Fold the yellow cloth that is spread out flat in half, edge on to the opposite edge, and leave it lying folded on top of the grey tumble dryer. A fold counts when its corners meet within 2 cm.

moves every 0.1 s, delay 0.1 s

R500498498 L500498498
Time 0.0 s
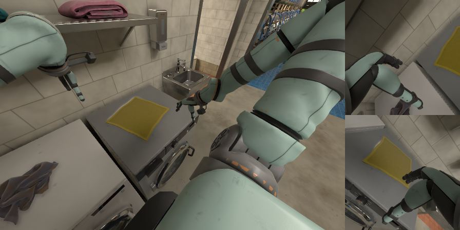C545 R520599354500600500425500566081t513490603i518589604m503590605e573497312 L418562339500600500575500434081t513510603i518411604m503411605e413532253

R500498500
R498497506502502503500
R494495516504504506500
R490494527506506509500e518521512
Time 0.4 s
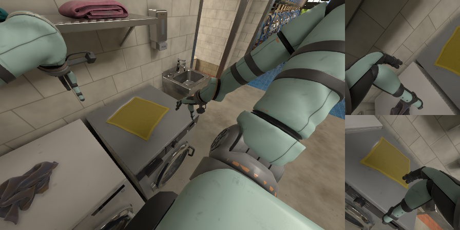C545 R519599356497600501426497567081t513490603i518589604m503590605e574498313 L418562339500600500575500434081t513510603i518411604m503411605e413532253

R487493535506508511500e523531518
R483495541506509512500e522538524
R477499543505510511500e515545531
R469504541502509509500e506549536
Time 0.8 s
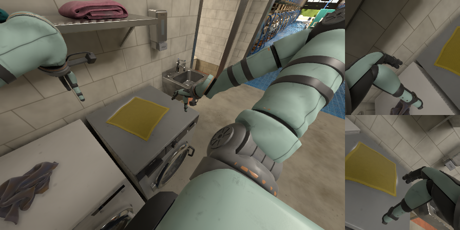C545 R512597373481598511437480575081t513490603i518589604m503590605e582510320 L418562339500600500575500434081t513510603i518411604m503411605e413532253

R460507536500506505500e493549540
R449508528498503502500
R440507517496499498500e465535542
R435503506496494494500e453525539
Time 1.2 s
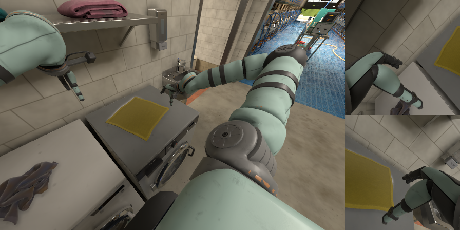C545 R493601388476597509444479580081t513490603i518589604m503590605e579530336 L418562339500600500575500434081t513510603i518411604m503411605e413532252

R433496497497490492500e446513533
R437491490498488490500e445503525
R445485486499488490500e448494517
R455483484500489491500e456491510
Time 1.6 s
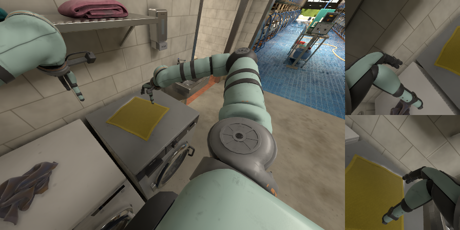C545 R465600386489599501430491571081t513490603i518589604m503590605e559536350 L418562338500600500575500434081t513510603i518411604m503411605e413532252

R467484486501491493500e466490505
R479488489501493495500e477492502
R489492494
L501499498
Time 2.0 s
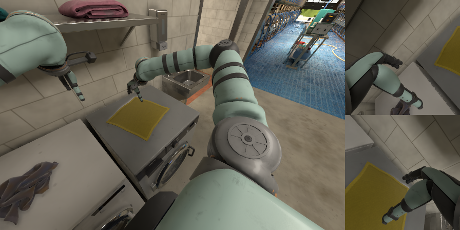C545 R453595382498600501421498562081t513490603i518589604m503590605e544532353 L418562339500600500575500434081t513510603i518411604m503411605e414532252

R500498498
hold
hold
hold
hold
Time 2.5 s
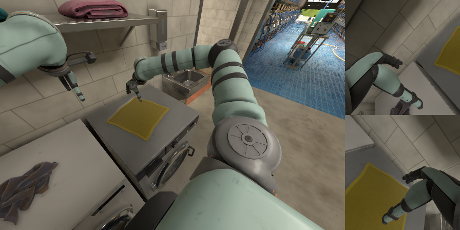C545 R452595381498600501421498562081t513490603i518589604m503590605e542532353 L418562339500600500575500434081t513510603i518411604m503411605e413532252

R501498497
R501497497
hold
hold
hold
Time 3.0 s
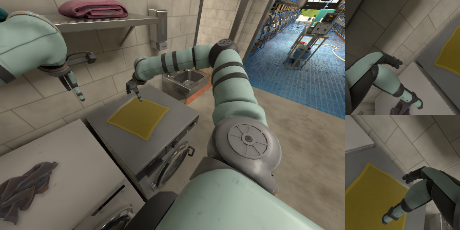C545 R453595381498600501421498562081t513490603i518589604m503590605e543531353 L418562339500600500575500434081t513510603i518411604m503411605e413532252

L492499489
L485499480
L482498477
R499498497501499500500 L483498478
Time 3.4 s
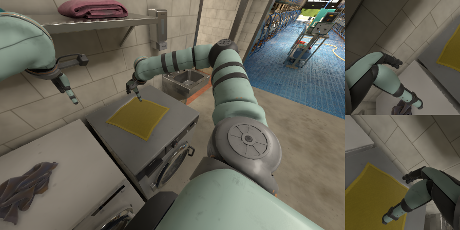C545 R452595381498600501421498562081t513490603i518589604m503590605e542531353 L414562333500600500575500434081t513510603i518411604m503411605e408533249

L489498486
L497498495
hold
hold
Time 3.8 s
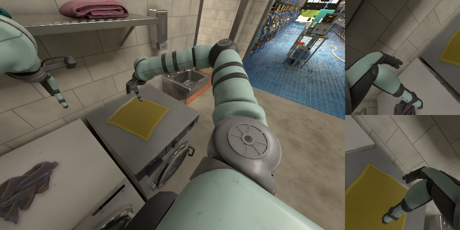C545 R453595381498600502421497561081t513490603i518589604m503590605e543532354 L411562330500600500575500434081t513510603i518411604m503411605e404533244

hold
hold
R499497497 L499498496
L499497496
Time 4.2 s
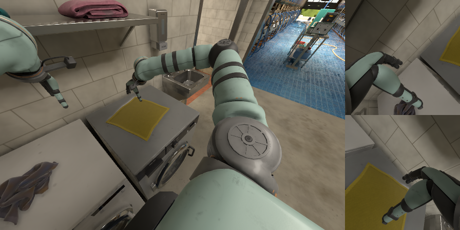C545 R452595381498600502421497561081t513490603i518589604m503590605e543532353 L410562329500600500575500434081t513510603i518411604m503411605e404533244

L500497497
hold
hold
hold
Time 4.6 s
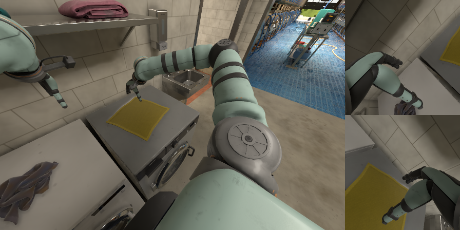C545 R452594381498600502421497561081t513490603i518589604m503590605e543531353 L410562329500600500575500434081t513510603i518411604m503411605e403532244

hold
R500502498e498508502 L500502498e500503501
R500508498e499519504 L500509498e498508501
R500515498500500499500e500526504 L499515498e497514502
R499521499e499530505 L499520499e495519502
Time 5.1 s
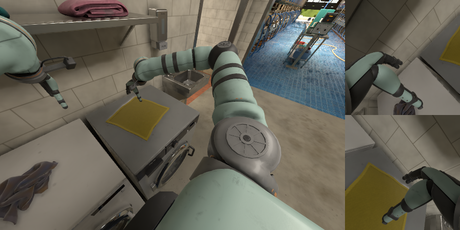C545 R453595381498600502421498561081t513490603i518589604m503590605e543534354 L411563329500600500575500434081t513510603i518411604m503411605e403533244

R499525500e500533505 L499525500e495522503
R500524499e501532505 L500525499500500499500e495521504
R501519498e501527504 L501519498e495519503
R501516498e500525504 L500516497500500500500e495518503
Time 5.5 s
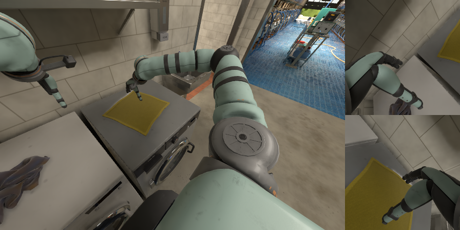C546 R456597378499600501421498561081t513490603i518589604m503590605e547537353 L414564326501600499575499434081t513510603i518411604m503411605e404531241

R500518498499500500500e499526504 L501518497e495519504
R500520498e499528505 L500521498e494519504
R500520499e499528505 L499521499e494520504
R500521499e499528505 L500520499e494520504
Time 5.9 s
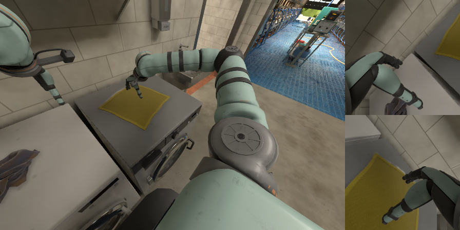C547 R460595375499600501421499561081t513490603i518589604m503590605e552538351 L417563323501600499575499434081t513510603i518411604m503411605e405529239

R500519499e499527505 L501519498e495518505
R500518498e499526505 L501517498e495517504
R501516498e499524504 L500516498e495516504
R501514498e499523504 L501515498e495514504
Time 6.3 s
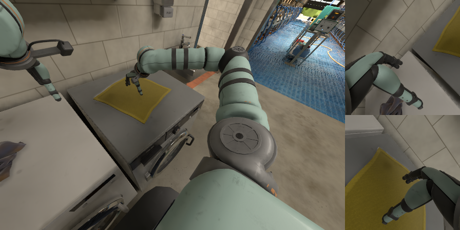C549 R465594371499600501421499562081t513490603i518589604m503590605e557539349 L422561320501600499575499434081t513510603i518411604m503411605e406526237

R500516498e499526504 L501516498e495514504
R500515498501500500500e500527504 L501514498e495513503
R500508498e501523503 L501508497e496509502
Re501514502 L501501497500500501500e500502501
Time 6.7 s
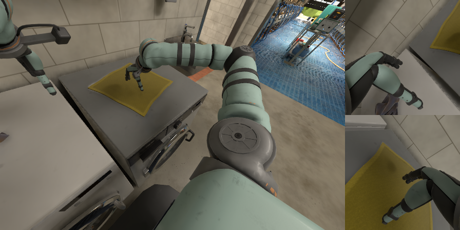C550 R471591367499600501422499562081t513490603i518589604m503590605e563538346 L428558316501600500574499433081t513510603i518411604m503411605e409520234

R502497498500500501500 L502497497501500501500e501498500
L502497497
hold
R499501499
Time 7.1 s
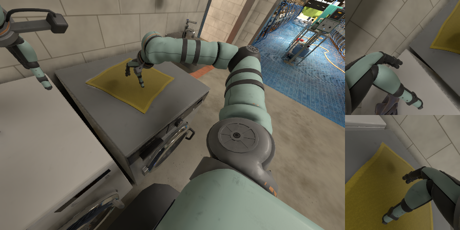C551 R472587365498600502422497562081t513490603i518589604m503590605e566538344 L430555314500600500574501433081t513510603i518411604m503411605e410516232

hold
R499508499
R500519498
R501523498
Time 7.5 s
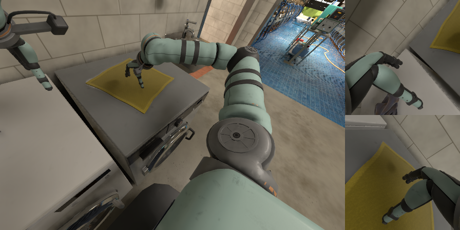C551 R472589365498600501422498562081t513490603i518589604m503590605e566538345 L430555314500600500574500433081t513510603i518411604m503411605e410517232

R501520498
R500515499
R500510499
R500505498
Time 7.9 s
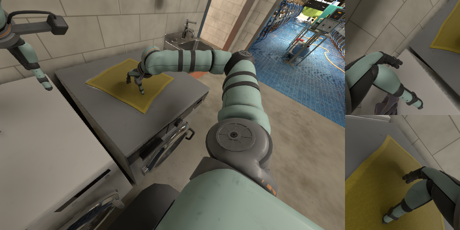C551 R472599365498600501422498562081t513490603i518589604m503590605e565542345 L430555314500600500574500433081t513510603i518411604m503411605e410517232

hold
hold
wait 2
R500499499
R501499500
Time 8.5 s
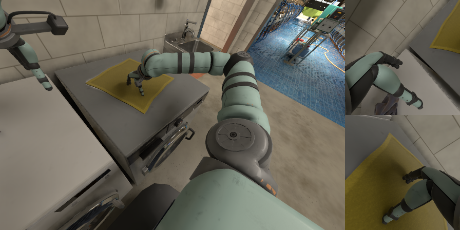C551 R472600365498600501422498562081t513490603i518589604m503590605e565543345 L429555314500600500574500433081t513510603i518411604m503411605e410517232

R501499500
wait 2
R500499499
R500500499
R500501499
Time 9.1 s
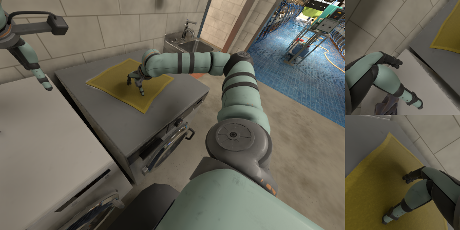C551 R472601366498600501422498562081t513489603i518589604m503590605e565543345 L429555314500600500574500433081t513510603i518411604m503411605e410517233

R500502499
R500503499
hold
hold
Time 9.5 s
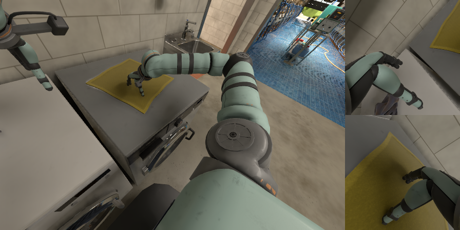C551 R472601366498600501422498562081t513489603i518589604m503589605e565543346 L429555314500600500574500433081t513510603i518411604m503411605e410517233

hold
R500502497500501500500 L500499499
R500502492500502500500
R500501485500504500500t501501500
R500501476500507500500t502501501
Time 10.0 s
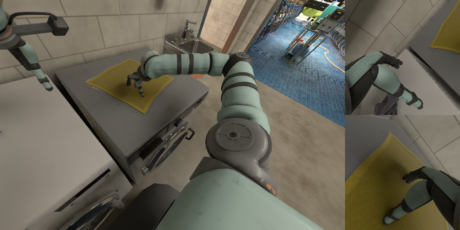C551 R472601364498600501423498564081t511489603i518589604m503591605e564544346 L429556314500600500574500433081t513510603i518411604m503411605e410517233

R500501470500509500500t503501501
R500501467500509500500t504501501
R499501467500510500500m501498501
R499501468500510500500t505501501
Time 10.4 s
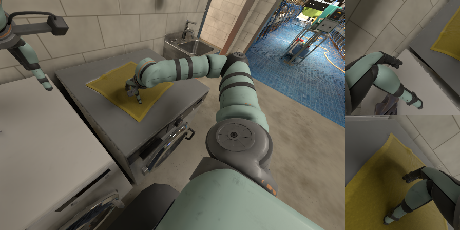C551 R472601352499600502432498573081t511490603i518590604m503591605e562544347 L429555314500600500574500433081t513510603i518411604m503411605e410517233

R499501469500509500500m501497501
R499501474500507500500t505500500
R500501481500505500500
R500501489500503500500t504500500
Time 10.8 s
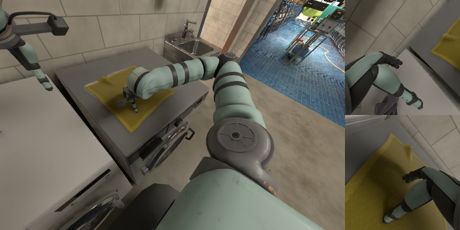C551 R472601341499600502442498581081t513490603i518590604m504591605e556547348 L429555314500600500574500433081t513510603i518411604m503411605e410517233

Rm500497500
Rt503500500
hold
Rm499497501
R501496498500500501500t500509501i500496501m499494500 L503501498t500496501i500504501m500504500
R503485499500499501500t499515501i500490501m500489500 L510506497t500490501i500510501m500510500
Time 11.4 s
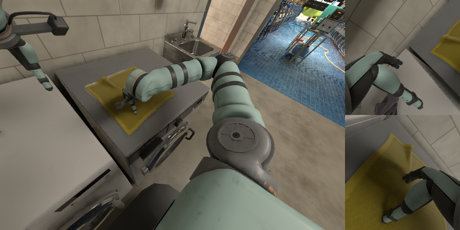C551 R472601340499600502443498582081t514490603i518590604m504590605e554547348 L430555314500600500574500433081t513510603i518411604m503411605e410517233

R508473502501497501500t498516501i500488501m500488500 L518511495t500489501i500512501m500512500
R519464507501496501500t499514500i500488500m500488500 L526515494501500501500t500487500i500512500m500512500
R530464512500496501500t499507500i500488500m500488500 L531517493t500489500i500511500m500512500
R538472516500495500500t500502500i500495500m500493500 L533518493501500501500t500494500i500501500m500504500
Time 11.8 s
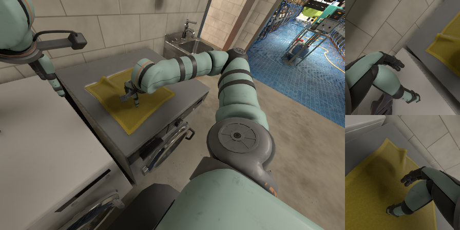C551 R476591342498600503440497580059t513505604i518577605m503577605e563540346 L437560313499600501574501433064t513499605i518423606m503422605e412516234

R542480518501495500500t500515499i500493500m500496500 L533517493501500501500t500487500i500508500m500505500
R544486519501495501500t500502500i500499500 L533516493501500501500t500496500i500503500m500503500
R545489520501495501500t500505500i500496500m500498500 L533516493t500497500m500505500
R546492520501496500500t500496500i500498500m500498500e533475455 L534515493501500501500t500495499i500503499
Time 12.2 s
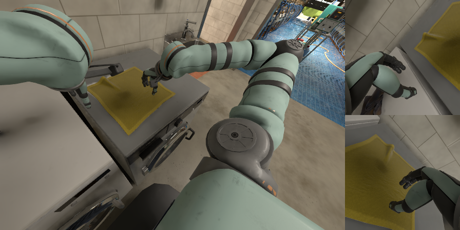C551 R494582350496600503434495575041t513516604i518569605m503570605e584525331 L451569311497600502574504433044t513487605i518431606m504429605e418516240

R546494520500496500500m500498500 L534515492t501482497i500511499m500506499
R546496520500495501500 L534514493501500500500t500501500i500501500m500501500
R543496519501495501500 L532512494501500501500
R536497515501496500500 L527509494
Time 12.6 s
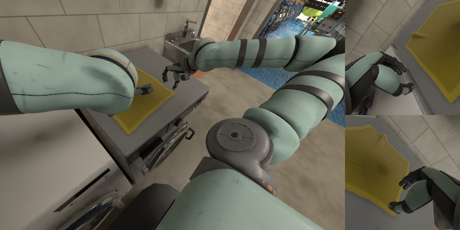C551 R514580359495600503429494570043t513512604i518567605m503568605e597514311 L466575308496600504574505433029t513478603i518438605m504435605e428514246

R525498510501497500500 L519506495
R512499504 L509502497i500499500
hold
hold
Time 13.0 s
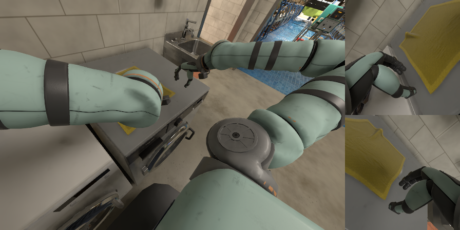C551 R525579364493600504426492567043t513512604i518567605m503567605e600513304 L474579307495600504574507433042t513488605i518433605m504433605e434513250

L499499498501500500500
hold
hold
L500498499
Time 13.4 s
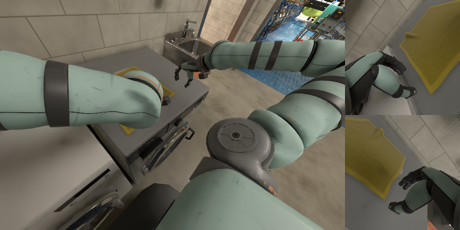C551 R525579364494600504426493567043t513512604i518567605m503567605e600513304 L474579307495600505574507433042t513488605i518433605m504433605e435513250

R499499499 L500499499
R494507502500499499500 L502508502
R488517506 L505520505500499500500e505520512
R484526508500498500500 L505529507
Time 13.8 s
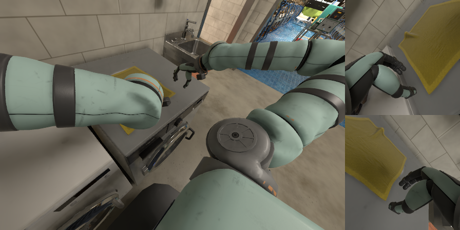C551 R523582365495600504426493567043t513512604i518567605m503567605e599514306 L475582308495600505574507433042t513488605i518433605m504433605e435514251

R483530508500498500500 L505533507500498500500e502537514
R488528505501498500500 L504529504e501533511
R493523503 L502523501e502523507
R497516500501499500500 L502516499501499500500e501517504
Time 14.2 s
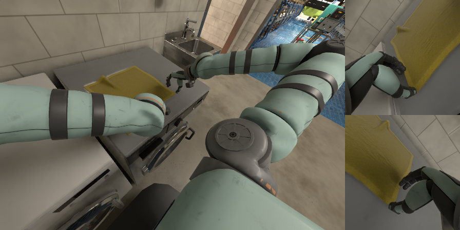C551 R518595368495600504424493564043t513512604i518567605m503567605e594517317 L477595310495600504576506435042t513488605i518433605m504433605e437527255

R499511498 L501510498e499516503
R500505498 L500505499
hold
L500498499
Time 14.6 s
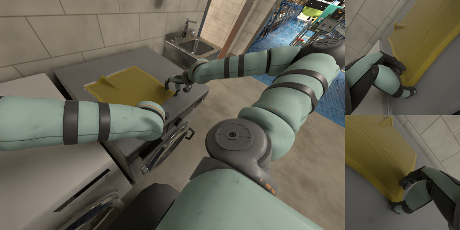C551 R517600369495600504423493564043t513512604i518567605m503567605e593520321 L477600311495600504576507436042t513488605i518433605m504433605e437533257

R500498499
hold
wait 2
L501499500
hold
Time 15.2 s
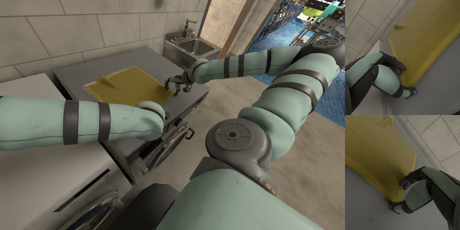C551 R517600369495600504423493564043t513512604i518567605m503567605e593520321 L477600311495600504576507436042t513488605i518433605m504433605e437533257

hold
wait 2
R500500499 L500500498
R500501499 L500501499
R500502498 L500502499
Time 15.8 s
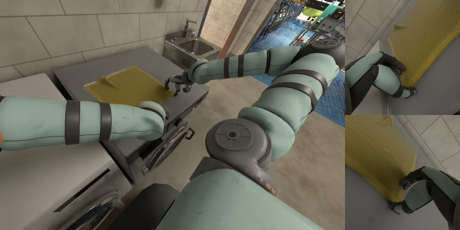C551 R517600369495600505423493564043t513512604i518567605m503567605e592520321 L477600311495600504576507436042t513488605i518433605m504433605e437533257

R500503499
hold
R500502500t501499501
R500502500500500500500t502499501
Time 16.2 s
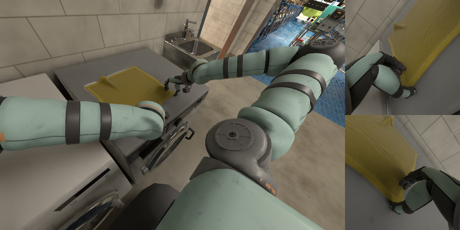C551 R517600369495600504423493564042t512512604i518567605m503567605e592520322 L477600311495600504576507436042t513488604i518433605m504433605e437534258

Ri500501500 Lt500501500
hold
hold
Rt502504500i500495500m500496500 L499502499t500496500i500505500m500504500
R500501501m500495500 L498501500t500495500m500505500
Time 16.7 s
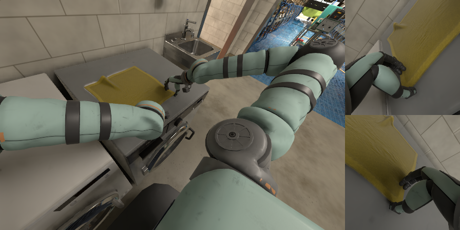C551 R516600369496600504423494564043t511512604i517567605m503567605e592520322 L477600311495600504576506436042t513488604i518433605m504433605e437534258

R499500502t501505500m500495500 L498501501i500505500m500505500
R498500502i500495500m500495500 L497501501i500506500m500505500
R497500502i500495500m500495500 L497501501t500495500i500506500m500505500
R497500502t501505500i500495500m500495500 L497500501i500506500m500505500
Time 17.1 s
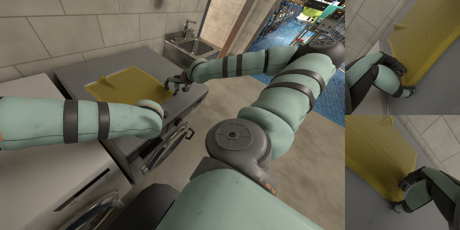C551 R516600370495600504423494564035t512514604i517561605m503561605e592521322 L476600312495600504576507436034t513486604i518439606m504439605e436534258

R498500502i500495500m500495500 L497500501t500495500i500506500m500505500
R498500501t500505500i500495500m500495500 L498501501t500495500i500506500m500505500
R498500501t500505500i500495500m500495500 L498500501t500495500i500506500m500505500
R498500501t500505500i500495500m500495500 L498500501t500495500i500507500m500505500
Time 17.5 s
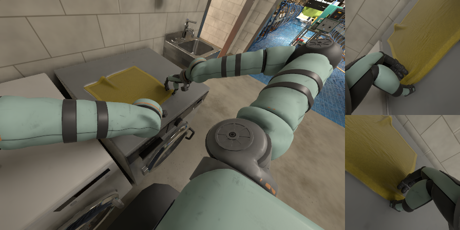C551 R515600371495600504423494564026t512516605i517555605m504555605e591521323 L476600313495600504576507436025t513483605i518446606m504445605e436534257

R498500501t500506500i500494500m500495500 L497501501t500495500i500507500m500505500
R498500501t500506500i500494500m500495500 L497500501t500494500i500507499m500505500
R498500502t500506500i500494500m500495500 Lt500494500i500508499m500505500
R498500502t500506500i500494500m500495500 L498501500t500494500i500507499m500505500
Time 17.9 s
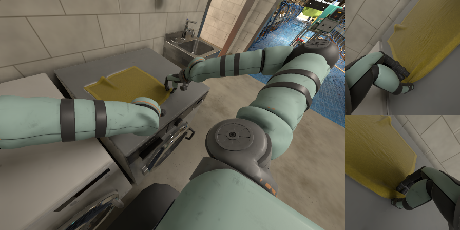C551 R514600371495600504423493564015t513522605i517549606m504549605e591522324 L474600314495600504576507436013t513478605i518453606m504451605e436534257

R498500501t500506500i500494500m500495500 L498501501t500494500i500506499m500505500
R498500501t500506500i500494499m500495500 L498500501t500493499i500506498m500505500
R498501501t500506499i500494498m500495500 L497501501t500492499i500505498m500505500
R498501501t500507499i500495498m500495500 L497501501t500494499m500505500
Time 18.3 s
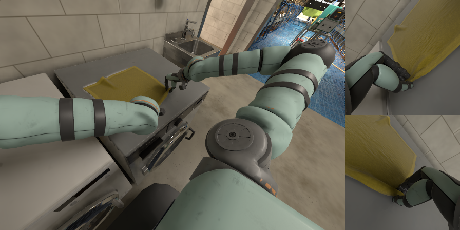C551 R513600372495600504423493564004t513527605i518543606m504544605e590522325 L474600314495600504576507436006t513475605i518458605m504456605e435535257

R498501501t500503499m500495500 L497501501t500495499m500505500
Rt500507498i500498499m500499499 L498501500t500495499m500505500
Rt501513496i499495498m500498498
R500500499t502519494i499492497m500497497 Lm500501500
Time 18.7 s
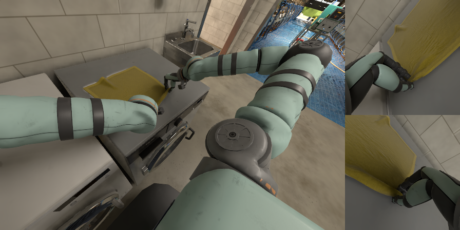C551 R512600373495600505423493564003t513526605i518541605m503541605e590523326 L473600315495600504576507436004t513477606i518459605m504460606e435535257

Ri499491497 Lt500489498i499501500m500502499
Lt501483496i499504499m500504498
Lt501479494i499507497m500506497
Lt501479493i499508496
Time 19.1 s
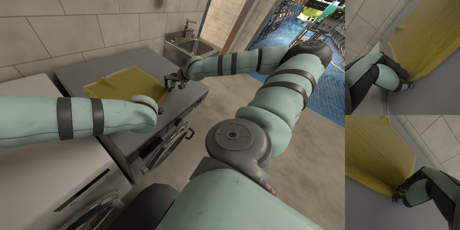C551 R512600373495600504423493564001t513527605i518540605m503541604e590523325 L473600315495600504576507436003t513475606i518459605m503460606e435535257

Rt502518494 Li499508496
Lm502506497
hold
Le497510500
Le494522500
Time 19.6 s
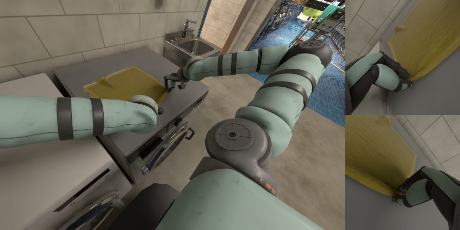C551 R512600373495600504423493564001t513527605i518540605m503541604e590523325 L473600315495600504576507436002t513474606i518459605m503461606e435535257

Le493531500
Le493535499
R501494498 L500495498e496522499
R503485497 L502486497e500501500
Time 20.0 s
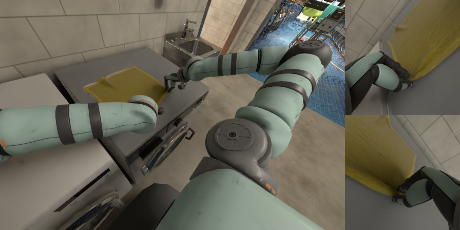C551 R512600373495600504423493564001t513527605i518540605m503541604e590523326 L473600315495600504576507436002t513474605i518459605m503460606e432545257

R508473493 L507475493e502484500
R513464487m501496498 L513466487t501481494e506473501
R518462482 L518462482e509471501
R520464480 L521464480e510472500
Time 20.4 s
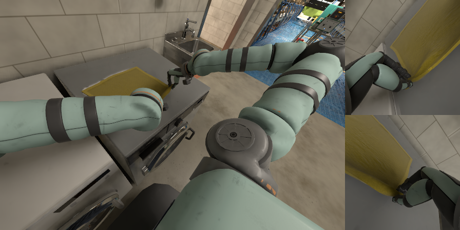C551 R516590370495600505423493564001t513527605i518540605m503541604e594518318 L476590312495600504576507436001t513472605i518458605m503460606e433539256

R519470483 L519470482e512474500
R516476486 L516477486e511481500
R509485491 L510485491e506491500
R503493496
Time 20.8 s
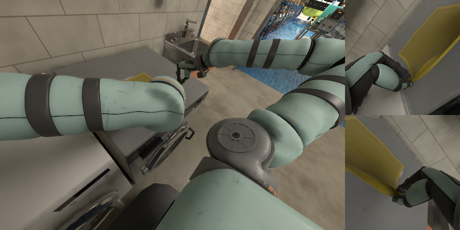C551 R523577363495600505423493564001t513527605i518540605m504542605e600513304 L484578305495600505576507436000t513472605i519458605m503460606e437528256

hold
hold
hold
hold
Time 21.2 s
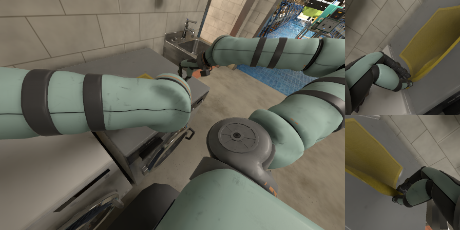C551 R524576362495600504423493564001t513527605i518540605m504542605e601513303 L485576304495600504576507436000t513472605i519458605m503460606e438527256

hold
hold
hold
R489499507 L489499507e494501498
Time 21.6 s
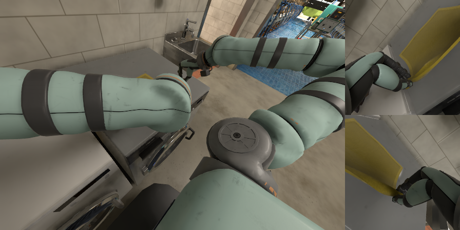C551 R524576362495600504423493564001t513527605i518540605m504542605e601513303 L485576304495600504576507436000t513472605i519458605m503460606e438527256

R478500516500499500500 L476500516500499500500e488499495
R468504525500498500500 L465504524500498500500e484506495
R461508530500498500500 L459507529500498500500
R459512531501498500500 L457511530500498500500
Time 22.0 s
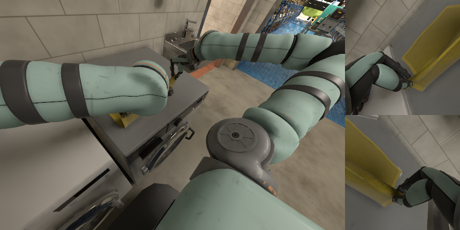C551 R514577371495600504422494562001t513527605i518540605m504542605e596516314 L474578313495600504578506437000t513472605i519458605m503460606e433527255

R461515530 L457515530501498500500
R462518528501498501500 L459519528501498500500
R464521526 L461522526501498501500
R470523523501499500500 L467523523501498501500
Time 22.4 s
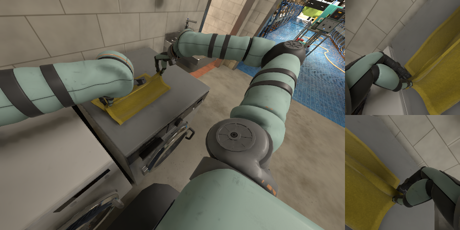C551 R497585384495600503420494560001t513527605i518540605m504541605e583527332 L455585326495600503580505440000t513472605i519458605m503460606e427539253

R476523518501499500500 L474522518
R484519512 L482519511501499500500
R491514507501499500500 L489514506
R496506502 L495507502
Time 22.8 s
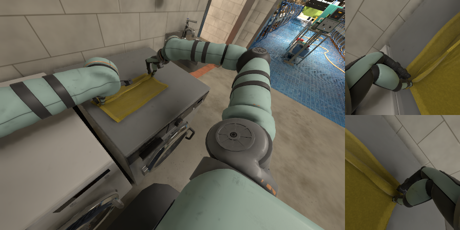C551 R487595391495600503419494559001t513527605i518541605m504541605e573537341 L445595334495600503581506441000t513472605i519458605m503460606e427548253

hold
hold
hold
R500499499 Lt501483494
Rt500509497i500501500m500504501 Lt500492497i499500500m500497499
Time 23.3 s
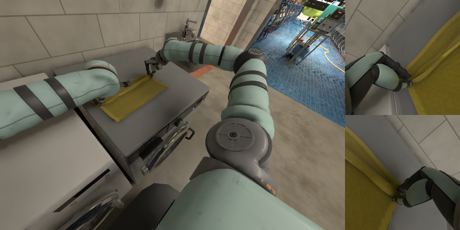C551 R486596392495600503419494559001t513527605i518541605m504541605e571538342 L444596334495600504581506441000t513472605i519458605m503460606e427550254

R500498499t500492500i500521503m500517502 Lt500509500i500483502m500484501
Rt500480500i500530501m500526501 L501497498t500521500i500474501m500473500
Rt500477500i499531499m500527500 Lt500524500i499471499m501472499
Rt500483499i499519497 L500498498i499481498m501482498
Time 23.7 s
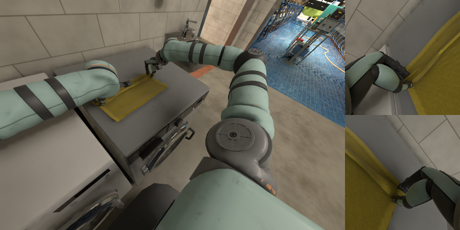C551 R486596392495600504419494559020t513522605i518554608m504555606e571538342 L444596334495600504581506441019t513478605i518446607m503447607e427550254

Rt500493499 Lt500508499m500490499
Ri500502499 Lt500502499m500496499
Lm500498500
hold
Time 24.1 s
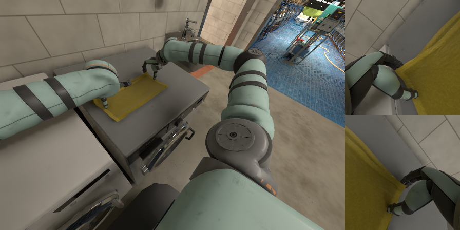C551 R486596392495600504419494559054t513506604i517573605m504573606e571538342 L444596334495600504581506441054t513494604i517427605m503427605e427549254

Li500501500
R501497499
hold
R500497498 L500497499
hold
R500497498 L501497498
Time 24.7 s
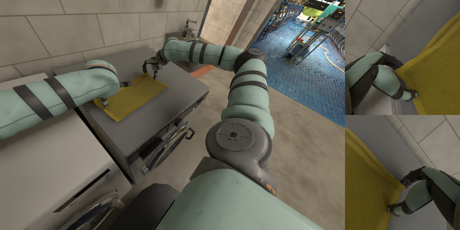C551 R487596392495600504419494559054t513506604i517572605m504573606e571538342 L444596334495600504581506441054t513494604i517428605m504427605e427549254

hold
R500497499 L500497498
R500495499 L500496498
R501489497 L500489497
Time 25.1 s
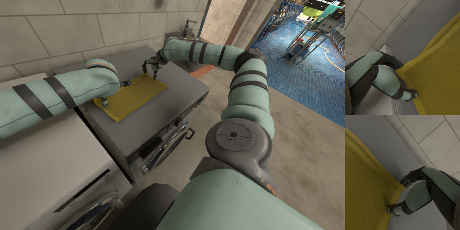C551 R487596392495600504419494559054t513506604i517572605m504573606e571538342 L444596334495600504581506441054t513494604i517428605m504427605e427549254

R502480495 L500480495
R504468488 L501469487
R508460480 L503461479
R512461471 L504461469
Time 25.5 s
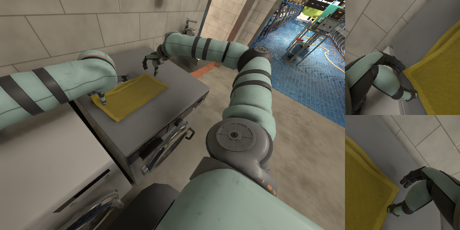C551 R488588390495600504419494559054t513506604i517572605m504573606e574535340 L445588332495600504581506441054t513494604i517428605m504427605e425545252

R514467466 L504467463
R514477468500500500500 L504476465
R511485474 L503484471
R507492485 L501492483
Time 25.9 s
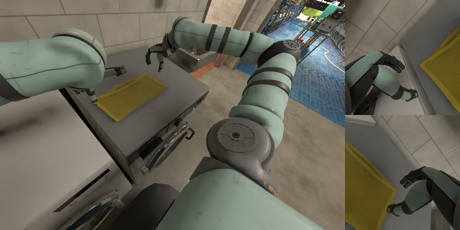C551 R493574378495600505419493559054t513506604i517572605m504573606e582527333 L446574319495600505581507441054t513494604i517428605m504427605e418534247

hold
hold
hold
L501498498
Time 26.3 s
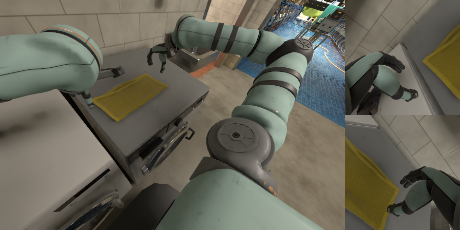C551 R495573374495600504419493559054t513506604i517572605m504573606e584525331 L446573315495600504581506441054t513494604i517428605m504427605e416531244

L501498497
hold
hold
hold
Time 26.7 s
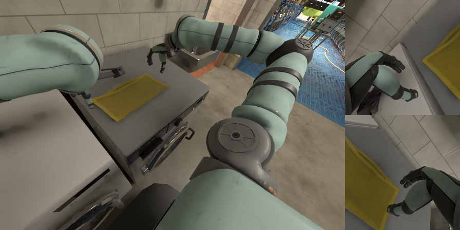C551 R495573374495600504419493559054t513506604i517572605m504573606e584525331 L447573315495600504581506441054t513494604i517428605m504427605e416531245

hold
hold
hold
hold
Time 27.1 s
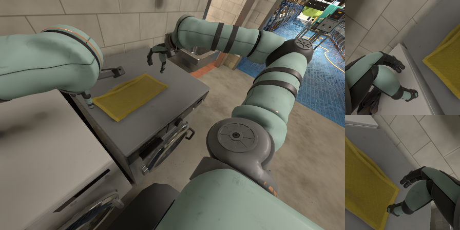C551 R495573374495600504419493559054t513506604i517572605m504573606e584525331 L447573315495600504581506441054t513494604i517428605m504427605e416531244

hold
hold
hold
hold
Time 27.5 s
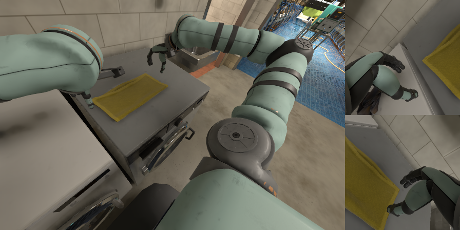C551 R495573374495600504419493559054t513506604i517572605m504573606e584525331 L447573315495600504581506441054t513494604i517428605m504427605e416531244

done
